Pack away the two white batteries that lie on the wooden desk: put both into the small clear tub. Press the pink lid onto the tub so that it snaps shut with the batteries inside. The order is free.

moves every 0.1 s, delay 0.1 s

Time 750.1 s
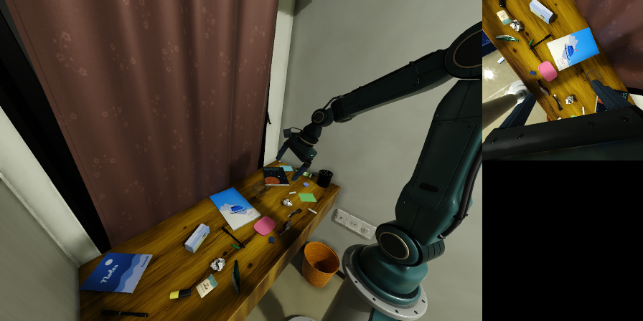C528 R543584390461591512465474590110

hold
R502503501502497498500
R506507502505492495490
R512514503509484491500
R519522505514475485489
R523528506516468481500
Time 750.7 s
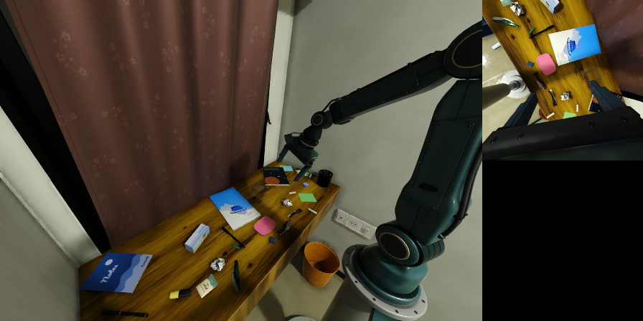C528 R546588391467593515449469581091

R525529507516464478500
R525529507515462477492
R525530507513460475500
R525531507511458474493
R525530507509458473500
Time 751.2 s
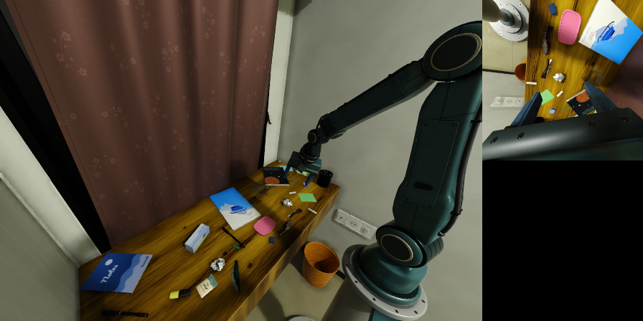C528 R559603395492596527404485524076

R524530507506457472493
R523530506504456471500
R523529506501456470494
R522528505499457470500
R521528505496458469500
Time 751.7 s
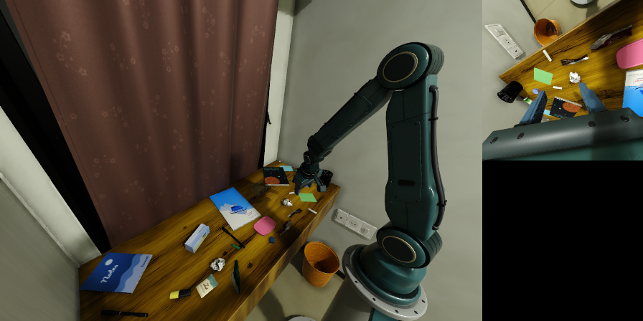C528 R571618398515592537419533451063

R520528505494458469500
R521528505492458468500
R520528505490459467500
R519527505488461467500
R519527505485462467500
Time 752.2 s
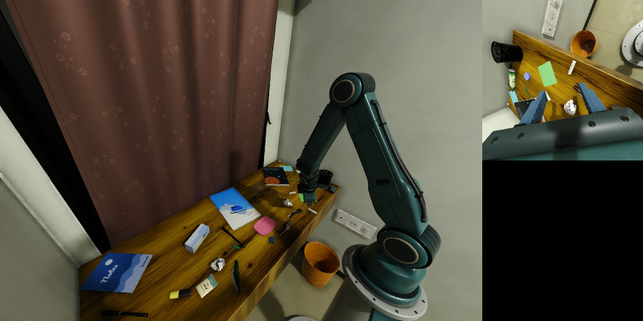C528 R581633401535583544496548412063

R519526505484463468500
R517525504484466469500
R514522503485471472500
R510516503489480480500
R507510502493487487500
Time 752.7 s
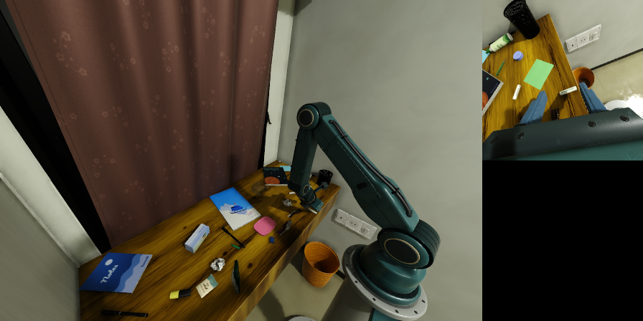C528 R589645403550573548563508422063

hold
R501501500499498498500
hold
hold
R501503501
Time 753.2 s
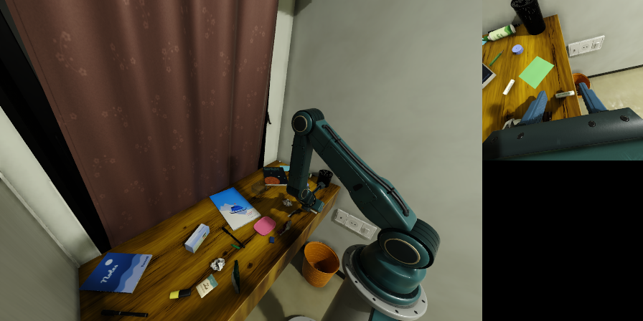C528 R591647404551571549569500428063

R502507502500501501496
R503512503
R504516503500501500500
R503518503500501500500
R502516502500501500500
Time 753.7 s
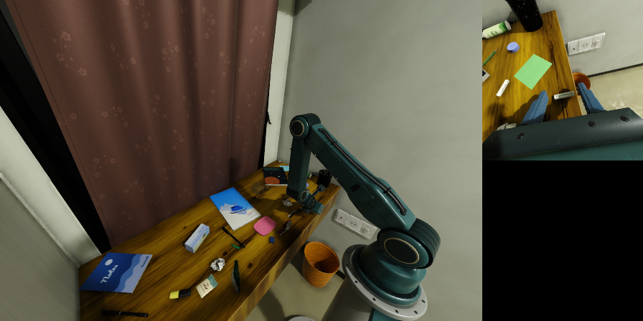C528 R592652405552571548568500427059

R501511501
R500506501
hold
R500501500
R501501499500500500460
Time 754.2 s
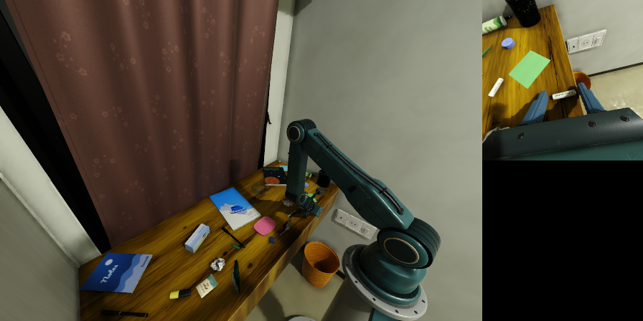C528 R592656405552571548568500426059

R501500499500500500460
R500500500500500500460
hold
hold
R500500500500500500490
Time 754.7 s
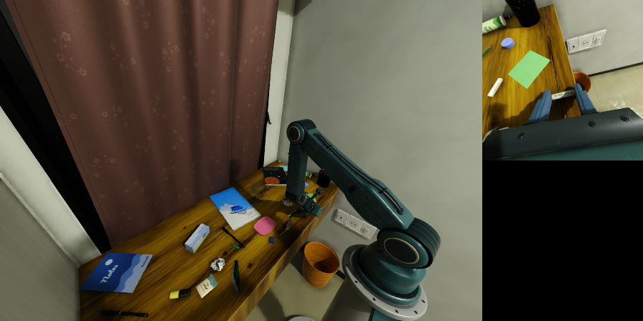C528 R592656405552571548568500426043

R500500500500500500490
R500500500500500500490
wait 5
R500493500
R499486500
R495476503500502502500
R489471507499505503500
R480472514499510506500
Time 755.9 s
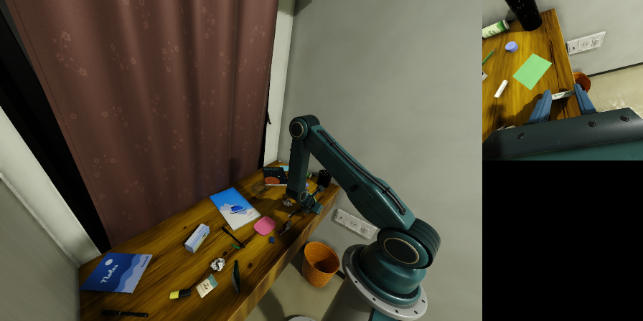C528 R591649406552572547566501425043

R470477520498514510500
R462482526498518513500
R458486528497520514500
R456491529497520514500
R455493530497520514500
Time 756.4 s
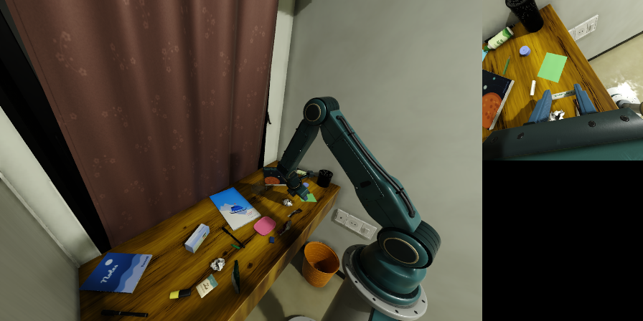C528 R574640417548583529542508410043

R454495530497521514500
R454496530498521514500
R455499530498521515500
R454501530498521515500
R454502531497521515500
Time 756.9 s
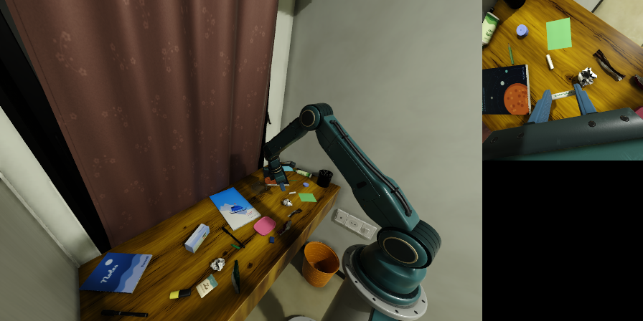C528 R551638432533594510504509401043

R453504531497520514500
R456506530498519514500
R460506526499517513500
R471505520499513510500
R481504513499509506500
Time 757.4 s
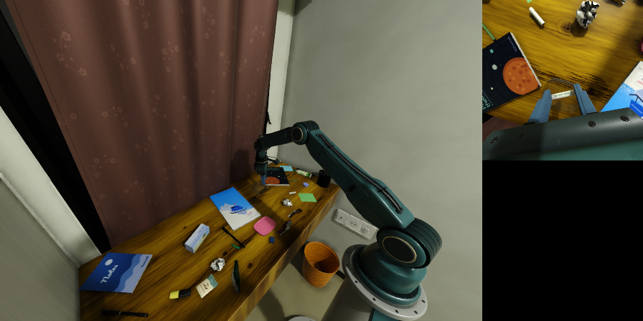C528 R529640446512599498470502405043

R491503507
hold
hold
hold
R500503499
R501507499
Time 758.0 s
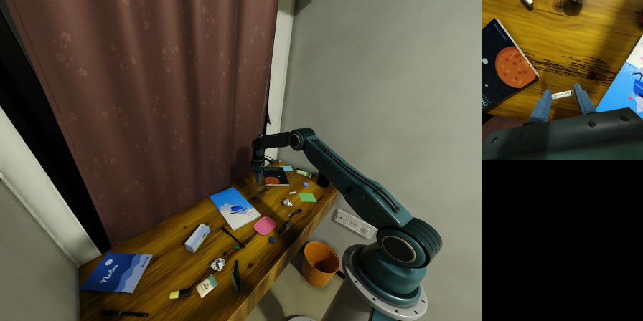C528 R526641449509600497465500406043

R502514498500500501500
R503520499
R502524499
R501525499
R500522500
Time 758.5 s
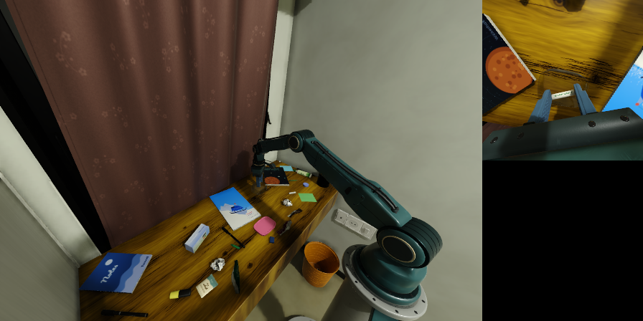C528 R526649448508600497465500406043

R500518500
R500512500
R500507500500500500514
R500503500500500500506
hold
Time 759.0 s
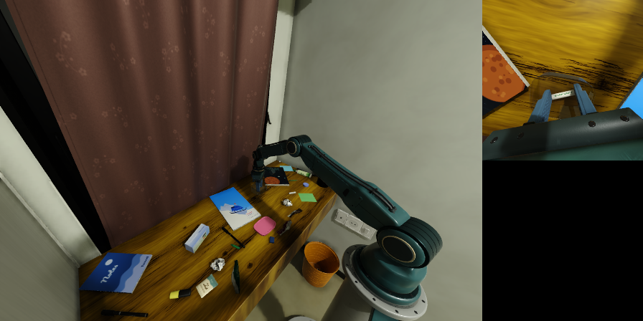C528 R526656448508600497465500406043

hold
hold
hold
hold
hold
R500494500
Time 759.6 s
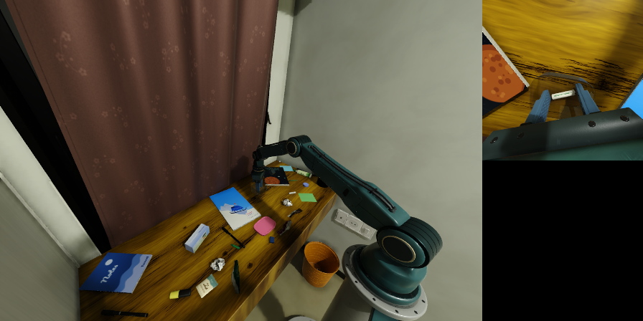C528 R526656448508600497465500406049

R500487500
R501477500500500499500
R503471499500499498497
R509469498500496496500
R516473497499494494500
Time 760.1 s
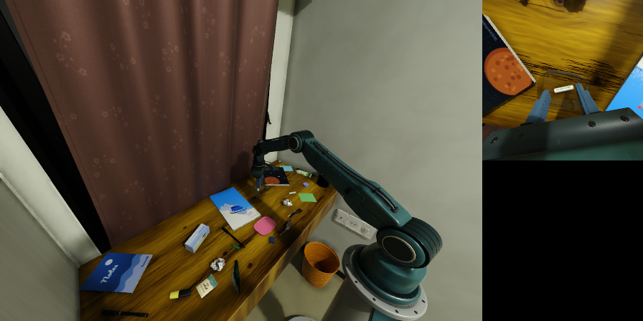C528 R528645448510599497467501406049

R525482495499491490500
R531490494499488487491
R535495493499487486500
R536497493499486485495
R537499493499486485500
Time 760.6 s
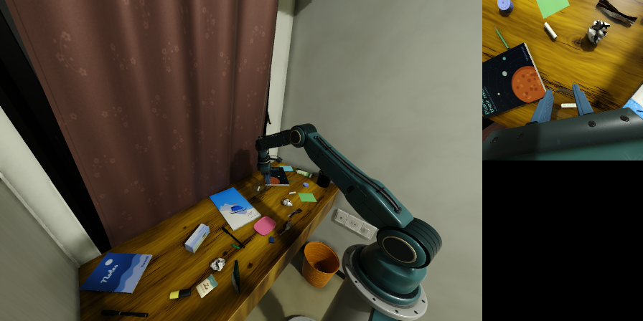C528 R541639445528596499484504401032

R536501493499486485500
R536502494499486485500
R535503494500486485500
R535505494500487485500
R534507494499487486497
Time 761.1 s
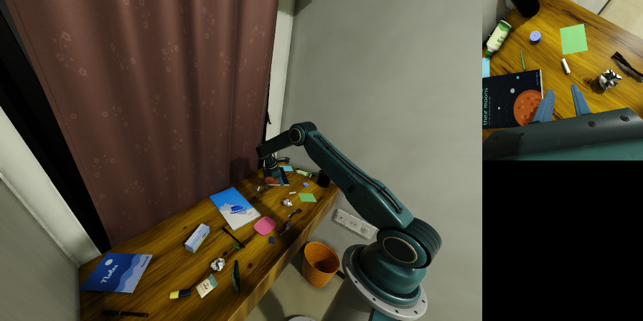C528 R559640442550586508509504401033

R531511495499489488500
R526513496500491491500
R518513497500495494500
R510511498
R504506499500499499500
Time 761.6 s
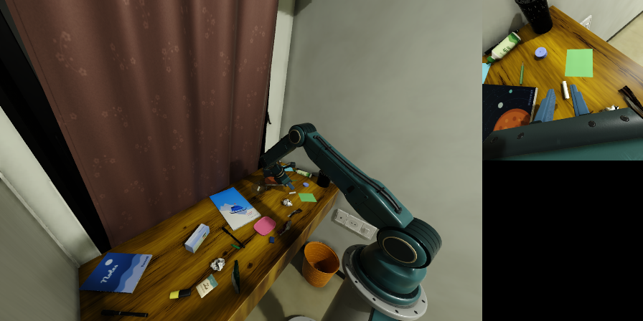C528 R573646440562577516525500403030

hold
hold
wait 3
R502504500500499500500
R504507501500497500495
R506513502500495500500
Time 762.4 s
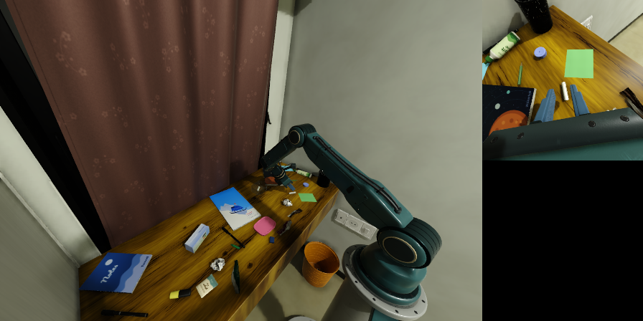C528 R573647440562577517526500403030

R507516502500494500500
R507518502500494500500
R505515501500496500500
R502511501
R500507500500499500500
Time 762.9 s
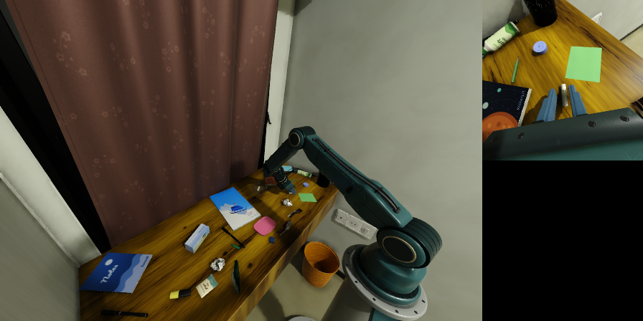C528 R576655441560577522534500406025

hold
R500501500
hold
R500500500500500500476
hold
hold
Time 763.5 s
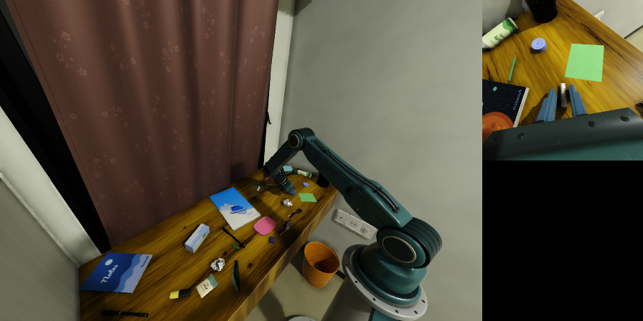C528 R576656441560577522535500406016

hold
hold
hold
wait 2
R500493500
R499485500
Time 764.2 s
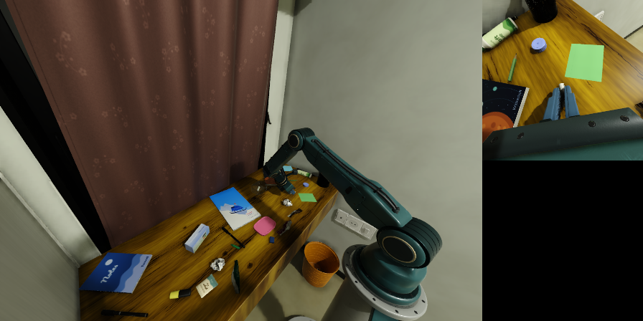C528 R576656441560577522535500406009

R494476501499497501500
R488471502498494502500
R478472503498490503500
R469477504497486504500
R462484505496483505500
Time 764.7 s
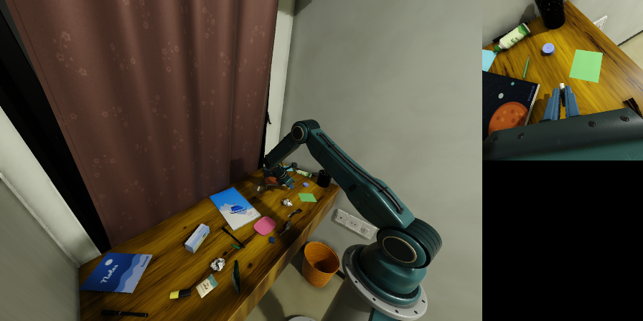C528 R571645442556578526542499409010

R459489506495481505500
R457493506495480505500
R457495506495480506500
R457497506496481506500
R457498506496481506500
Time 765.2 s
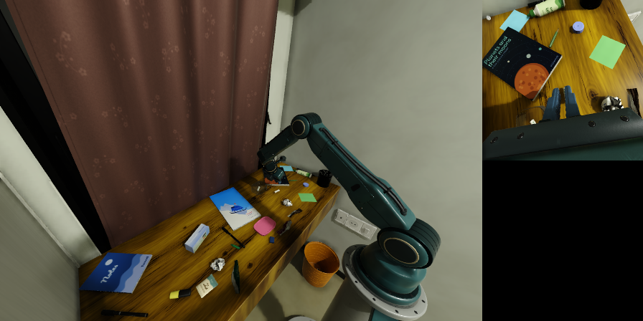C528 R549639444538586535571497430000

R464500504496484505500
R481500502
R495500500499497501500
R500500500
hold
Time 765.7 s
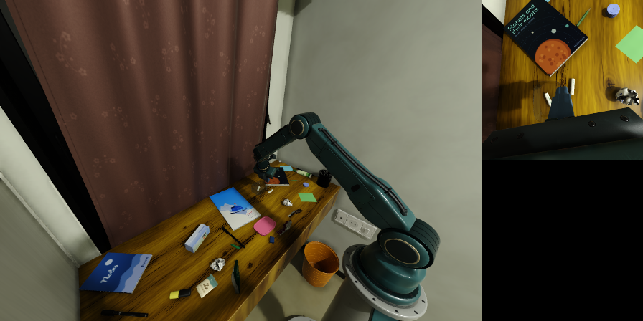C528 R537639446527589537583498444000

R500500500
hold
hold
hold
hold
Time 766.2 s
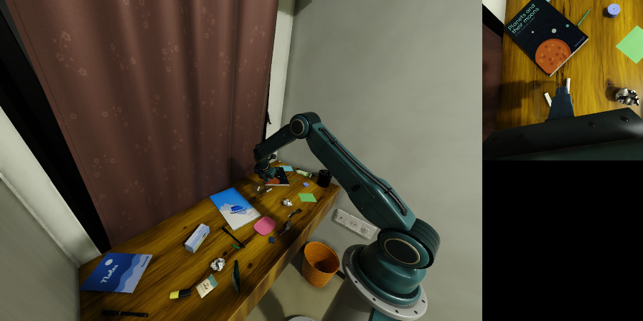C528 R537639446527589537583499444000

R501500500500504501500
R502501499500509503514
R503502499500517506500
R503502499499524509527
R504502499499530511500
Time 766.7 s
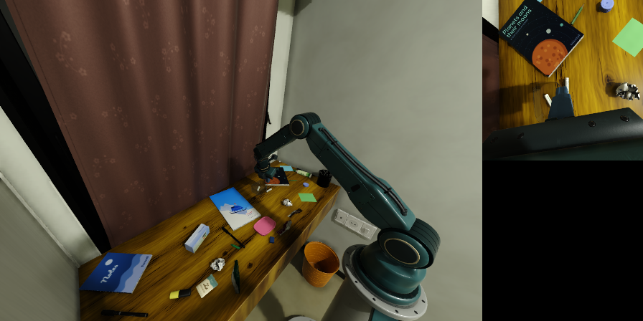C528 R538639445527590534576502434000

R504503498499533512539
R504504498499534513500
R504503498499534513512
R504503498499534513500
R503503499500534512509
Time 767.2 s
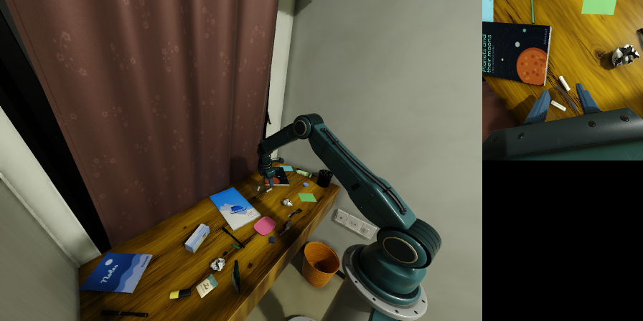C528 R540641444521596516521512403053

R503503500500534512500
R503504499499534513500
R504504499499534513500
R503504500499534513500
R502504500499532512500
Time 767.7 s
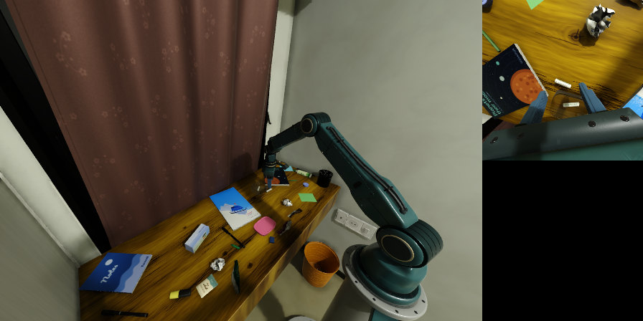C528 R542643444506600507462509408062

R502503500499529511500
R502502500500521508500
R501501501500514505500
R500501500500507503500
hold
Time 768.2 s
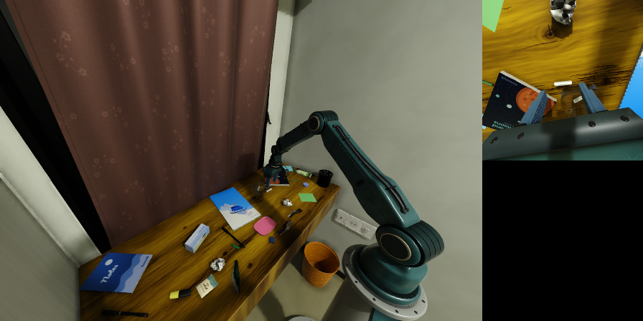C528 R543644444494600506429500430062

hold
hold
R500504501
R499510502500500500497
R498518503
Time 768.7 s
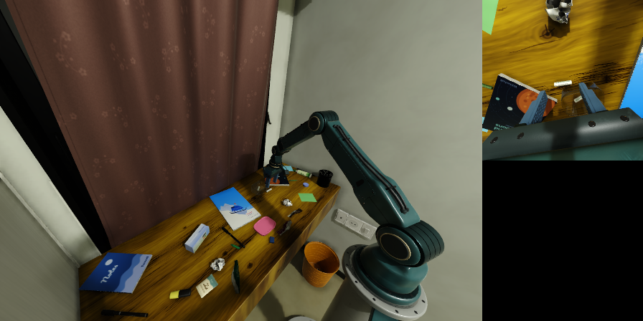C528 R542645444494600506428500430062

R496524503500501499500
R496525503
R497523502
R499516501
R500509501
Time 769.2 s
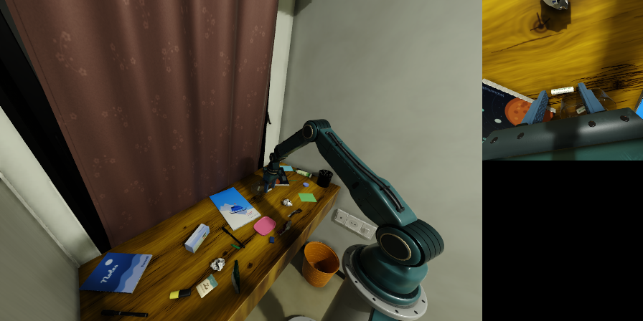C528 R541656446495600506428500431059

hold
hold
R500500500
R500500500500500500460
R500500500500500500460
R500500500500500500460
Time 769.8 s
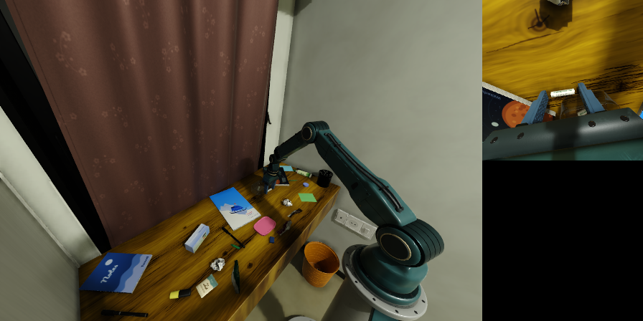C528 R541658446495600506428500431057

R500500500500500500460
R500500500500500500490
R500500500500500500490
R500500500500500500490
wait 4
R500495500
R500488499
R500478499
R500471499499499500500
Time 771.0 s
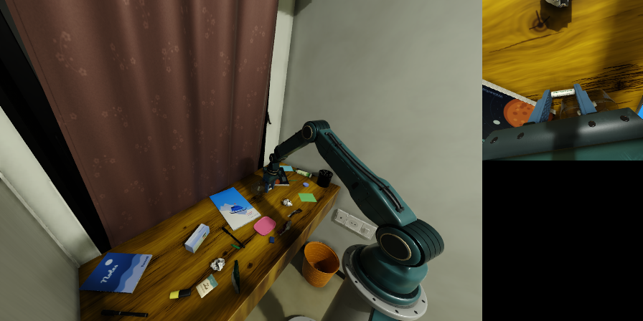C528 R541655446494600507428501431043

R496468500498496499500
R490471501497493497500
R482479502497489495500
R477488503496487494500
R476496504495486494500
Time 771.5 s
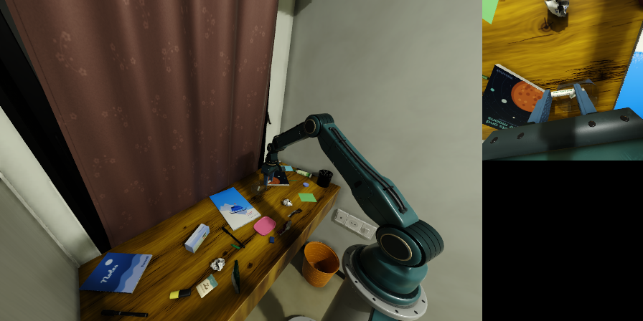C528 R537642446498600503434501425043

R477500504495486495500
R483501503496489496500
R488502501498493497500
R494501501
R497501500500499500500
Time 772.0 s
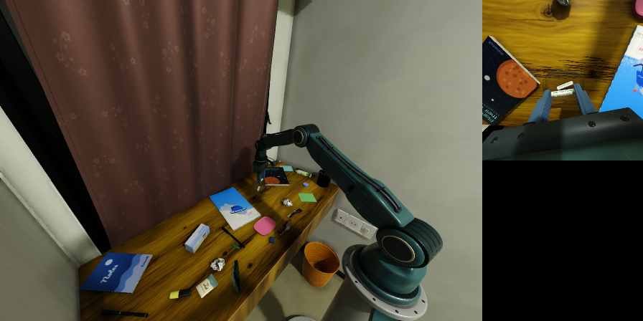C528 R527641447506600496451500413043

hold
R501500500
hold
hold
R500504500
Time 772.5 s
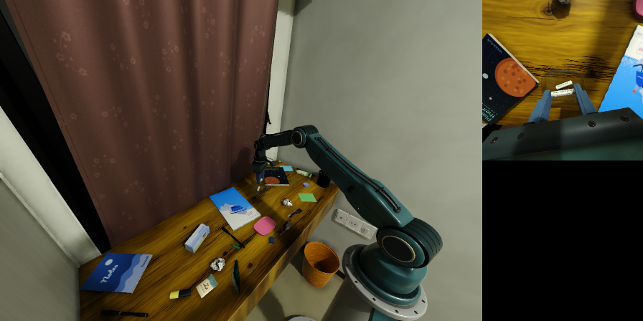C528 R527641447506600496451500413043

R500509500
R500517500
R499522500500499500500
R500523500
R500521500
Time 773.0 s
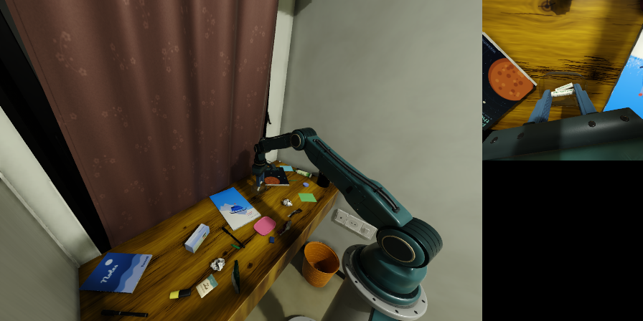C528 R527648447506600496452500412043

R500515500
R500509500500500500514
R500503500500500500506
hold
hold
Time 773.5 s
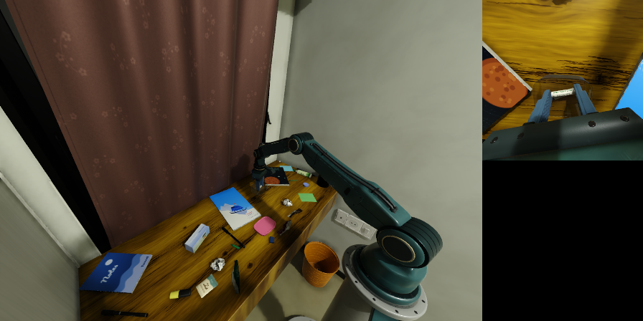C528 R527654447506600496452500412045

hold
hold
hold
hold
R500494500
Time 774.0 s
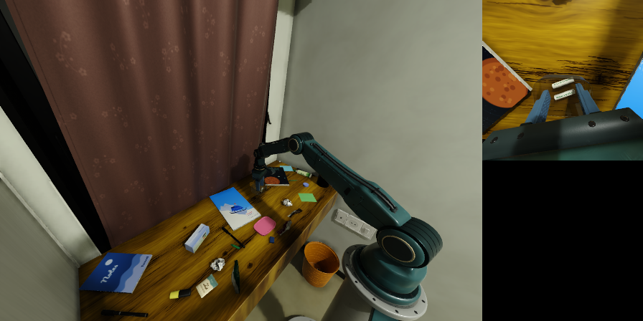C528 R527653447506600496452500412049

R500487500
R500478496500498499500
R499472490500496497508
R499471479501490493500
R499476468502484489516
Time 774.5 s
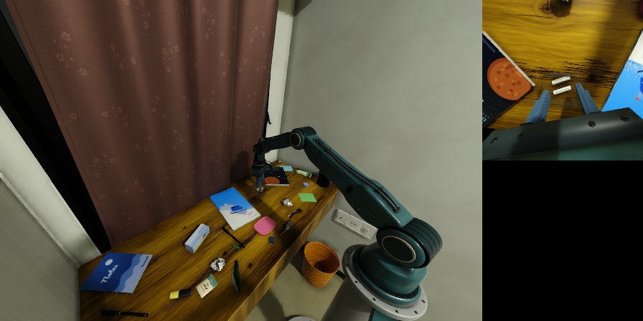C528 R527643443511599498458502409049

R498483458502479485500
R498489452502476483511
R498493449502475482500
R498495448502474482508
R498497448502474481500
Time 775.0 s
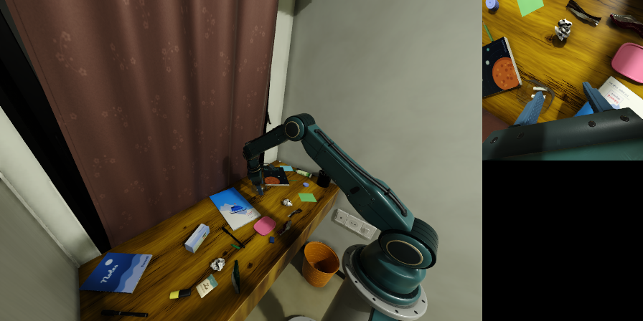C528 R526637420536593512500512401083

R497499449502474482504
R496501449502474482500
R496503450502475482500
R496506450502475482500
R495509452502476483500
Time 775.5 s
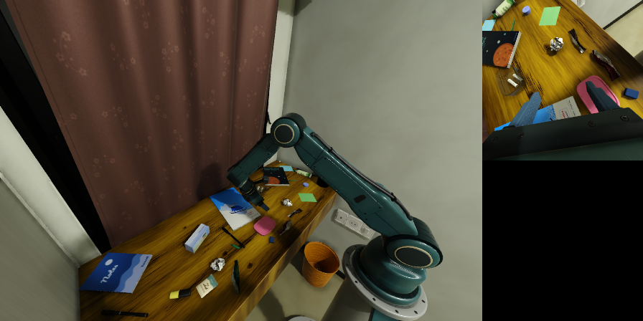C528 R525637397551579533543510410087

R495513457501479485500
R496515465501484488500
R498515475501490493500
R499512485500495497500
R500507494
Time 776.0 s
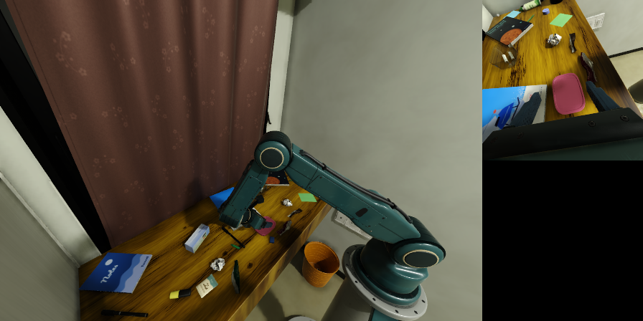C528 R523644379554567551568501427087

hold
R499501500
hold
hold
R502502501
R504505503500500499500
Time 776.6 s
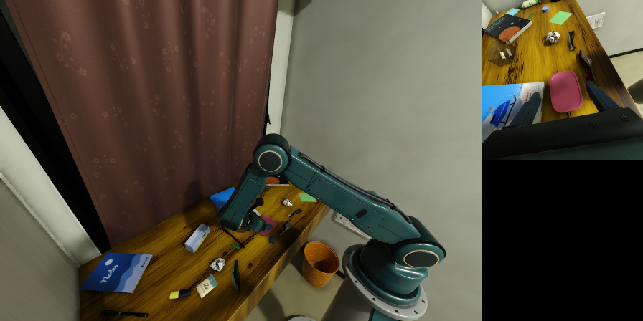C528 R523645378554567551568500427087

R507510507
R509514510
R510516510
R508517508
R505515505
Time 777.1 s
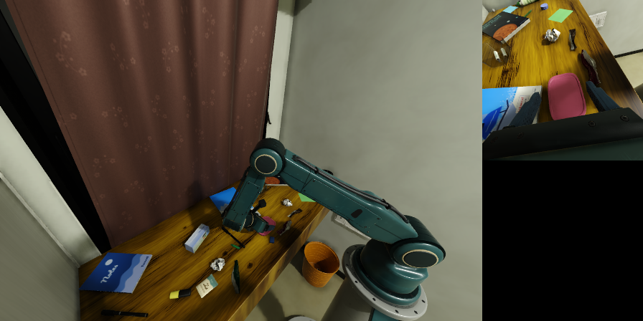C528 R527651382555567551568499427087

R502513503
R501509501
R500506500
hold
hold
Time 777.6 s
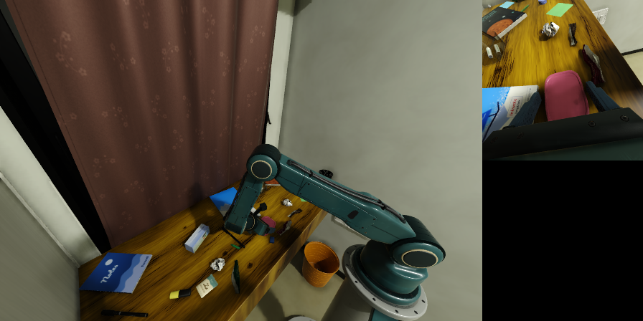C528 R528656383555567551568500427087

hold
R500500500500499500460
R500500500500499500460
R500500500500500500460
R500500500500500500460
R500500500500500500490
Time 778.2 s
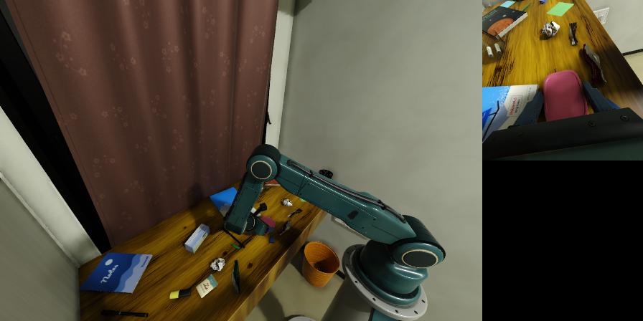C528 R528656383554567551569500427076

R500500500500500500490
R500500500500500500490
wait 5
R500493500
R500486501
R500476504
R501469510
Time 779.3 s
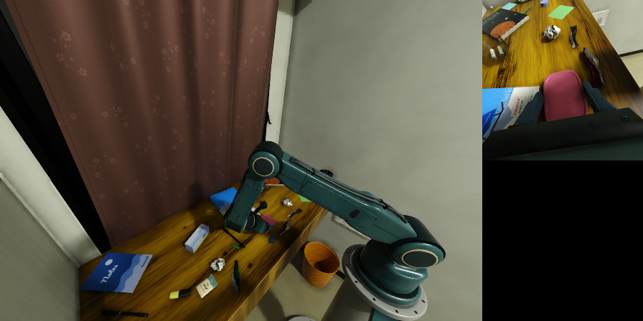C528 R528651384554567551569500428076

R501469522
R501474534500499500500
R501482544500498500500
R501488550
R502493553501498500500
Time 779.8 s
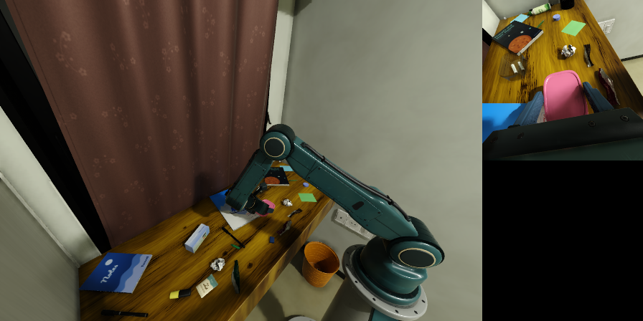C528 R528640401553567552570499429076

R501497554501497500500
R501500551
R501502546500498500500
R501503533
R500503521
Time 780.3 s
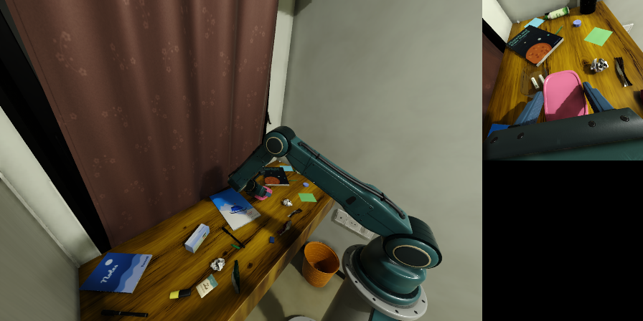C528 R529639424552567553572499431076

R500502511501499500500
hold
R500500500
hold
hold
hold
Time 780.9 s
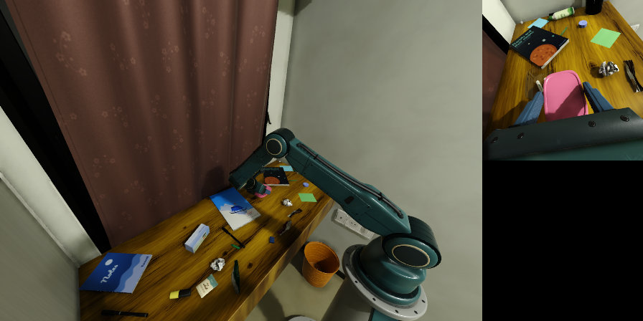C528 R529640427551567554573500431076

R500501504
R499501510
R499502520
R499502528
R499503534
R499504536
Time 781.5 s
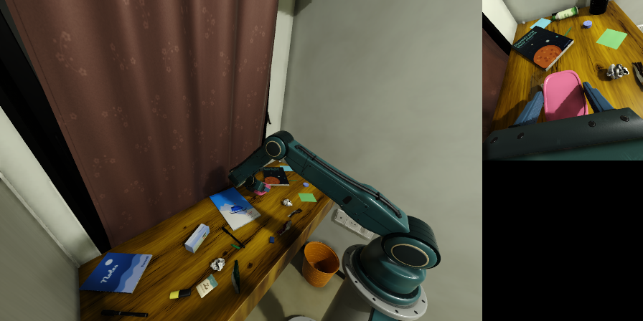C528 R528640434551567554573500431076

R499506533
R499508527
R499509517500500501500
R499511510
R499511504
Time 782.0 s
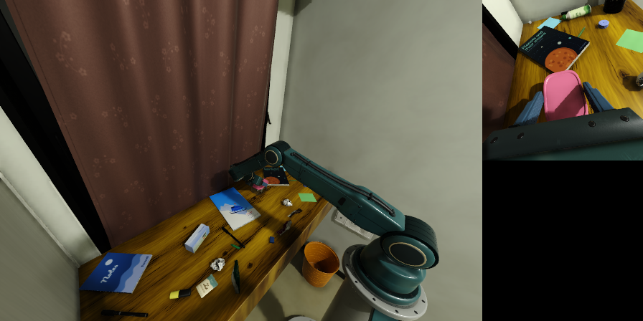C528 R528644449551567554572500431076

R499510501
R500508499
R499508499
R499509499500500500500
R498511498
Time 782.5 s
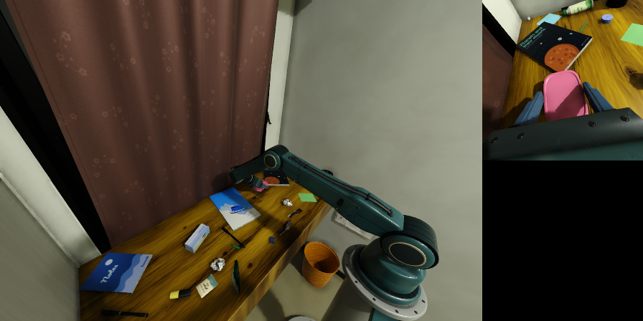C528 R527648450552566554572500431076

R498512498
R498512498
hold
hold
R499507499
R500502500499500501514
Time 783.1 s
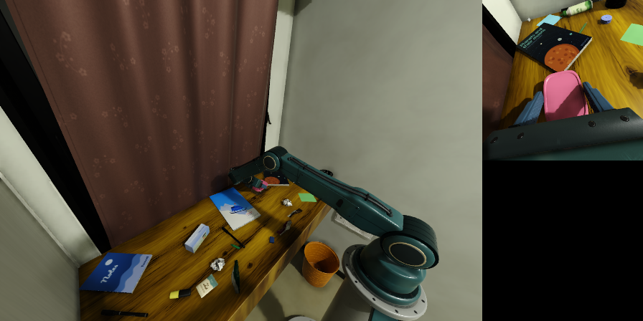C528 R527648450552566554572500430076

R500501500
hold
hold
R500499500
R500495499
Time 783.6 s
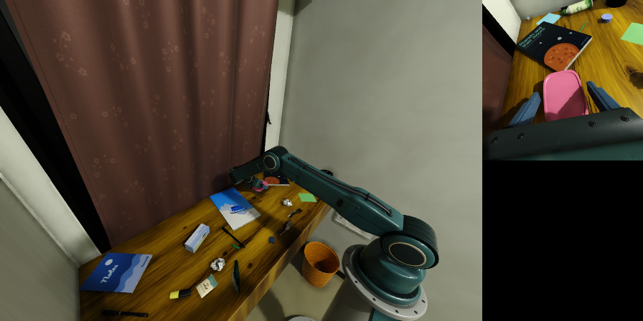C528 R527648450552567554572500431090

R499490498
R495482496
R491474492500500500509
R486469486
R482467481500500500519
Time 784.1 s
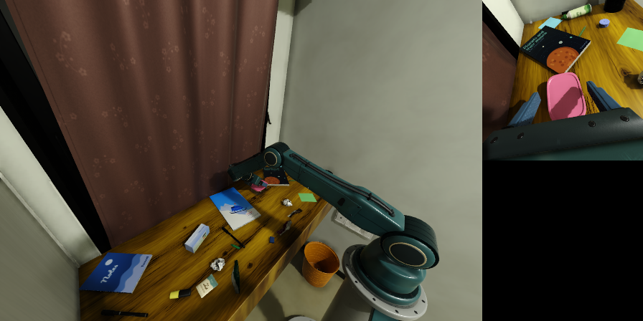C528 R525640447552567554572500431090

R480469479
R480473480500500500519
R484480484
R489486489
R495494495
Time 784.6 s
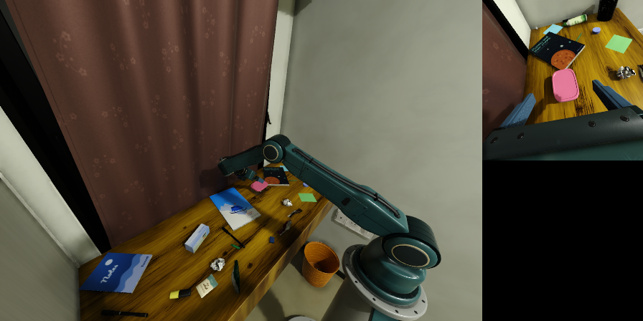C528 R516627438551567554572501431110

R498498498
hold
hold
hold
hold
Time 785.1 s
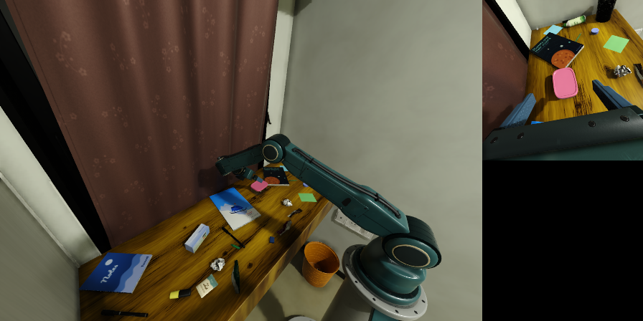C528 R515626437551567554572500431110

hold
hold
hold
hold
hold
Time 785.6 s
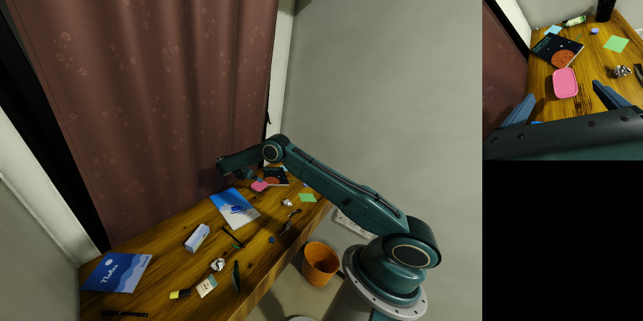C528 R515626437551567554572500431110

done
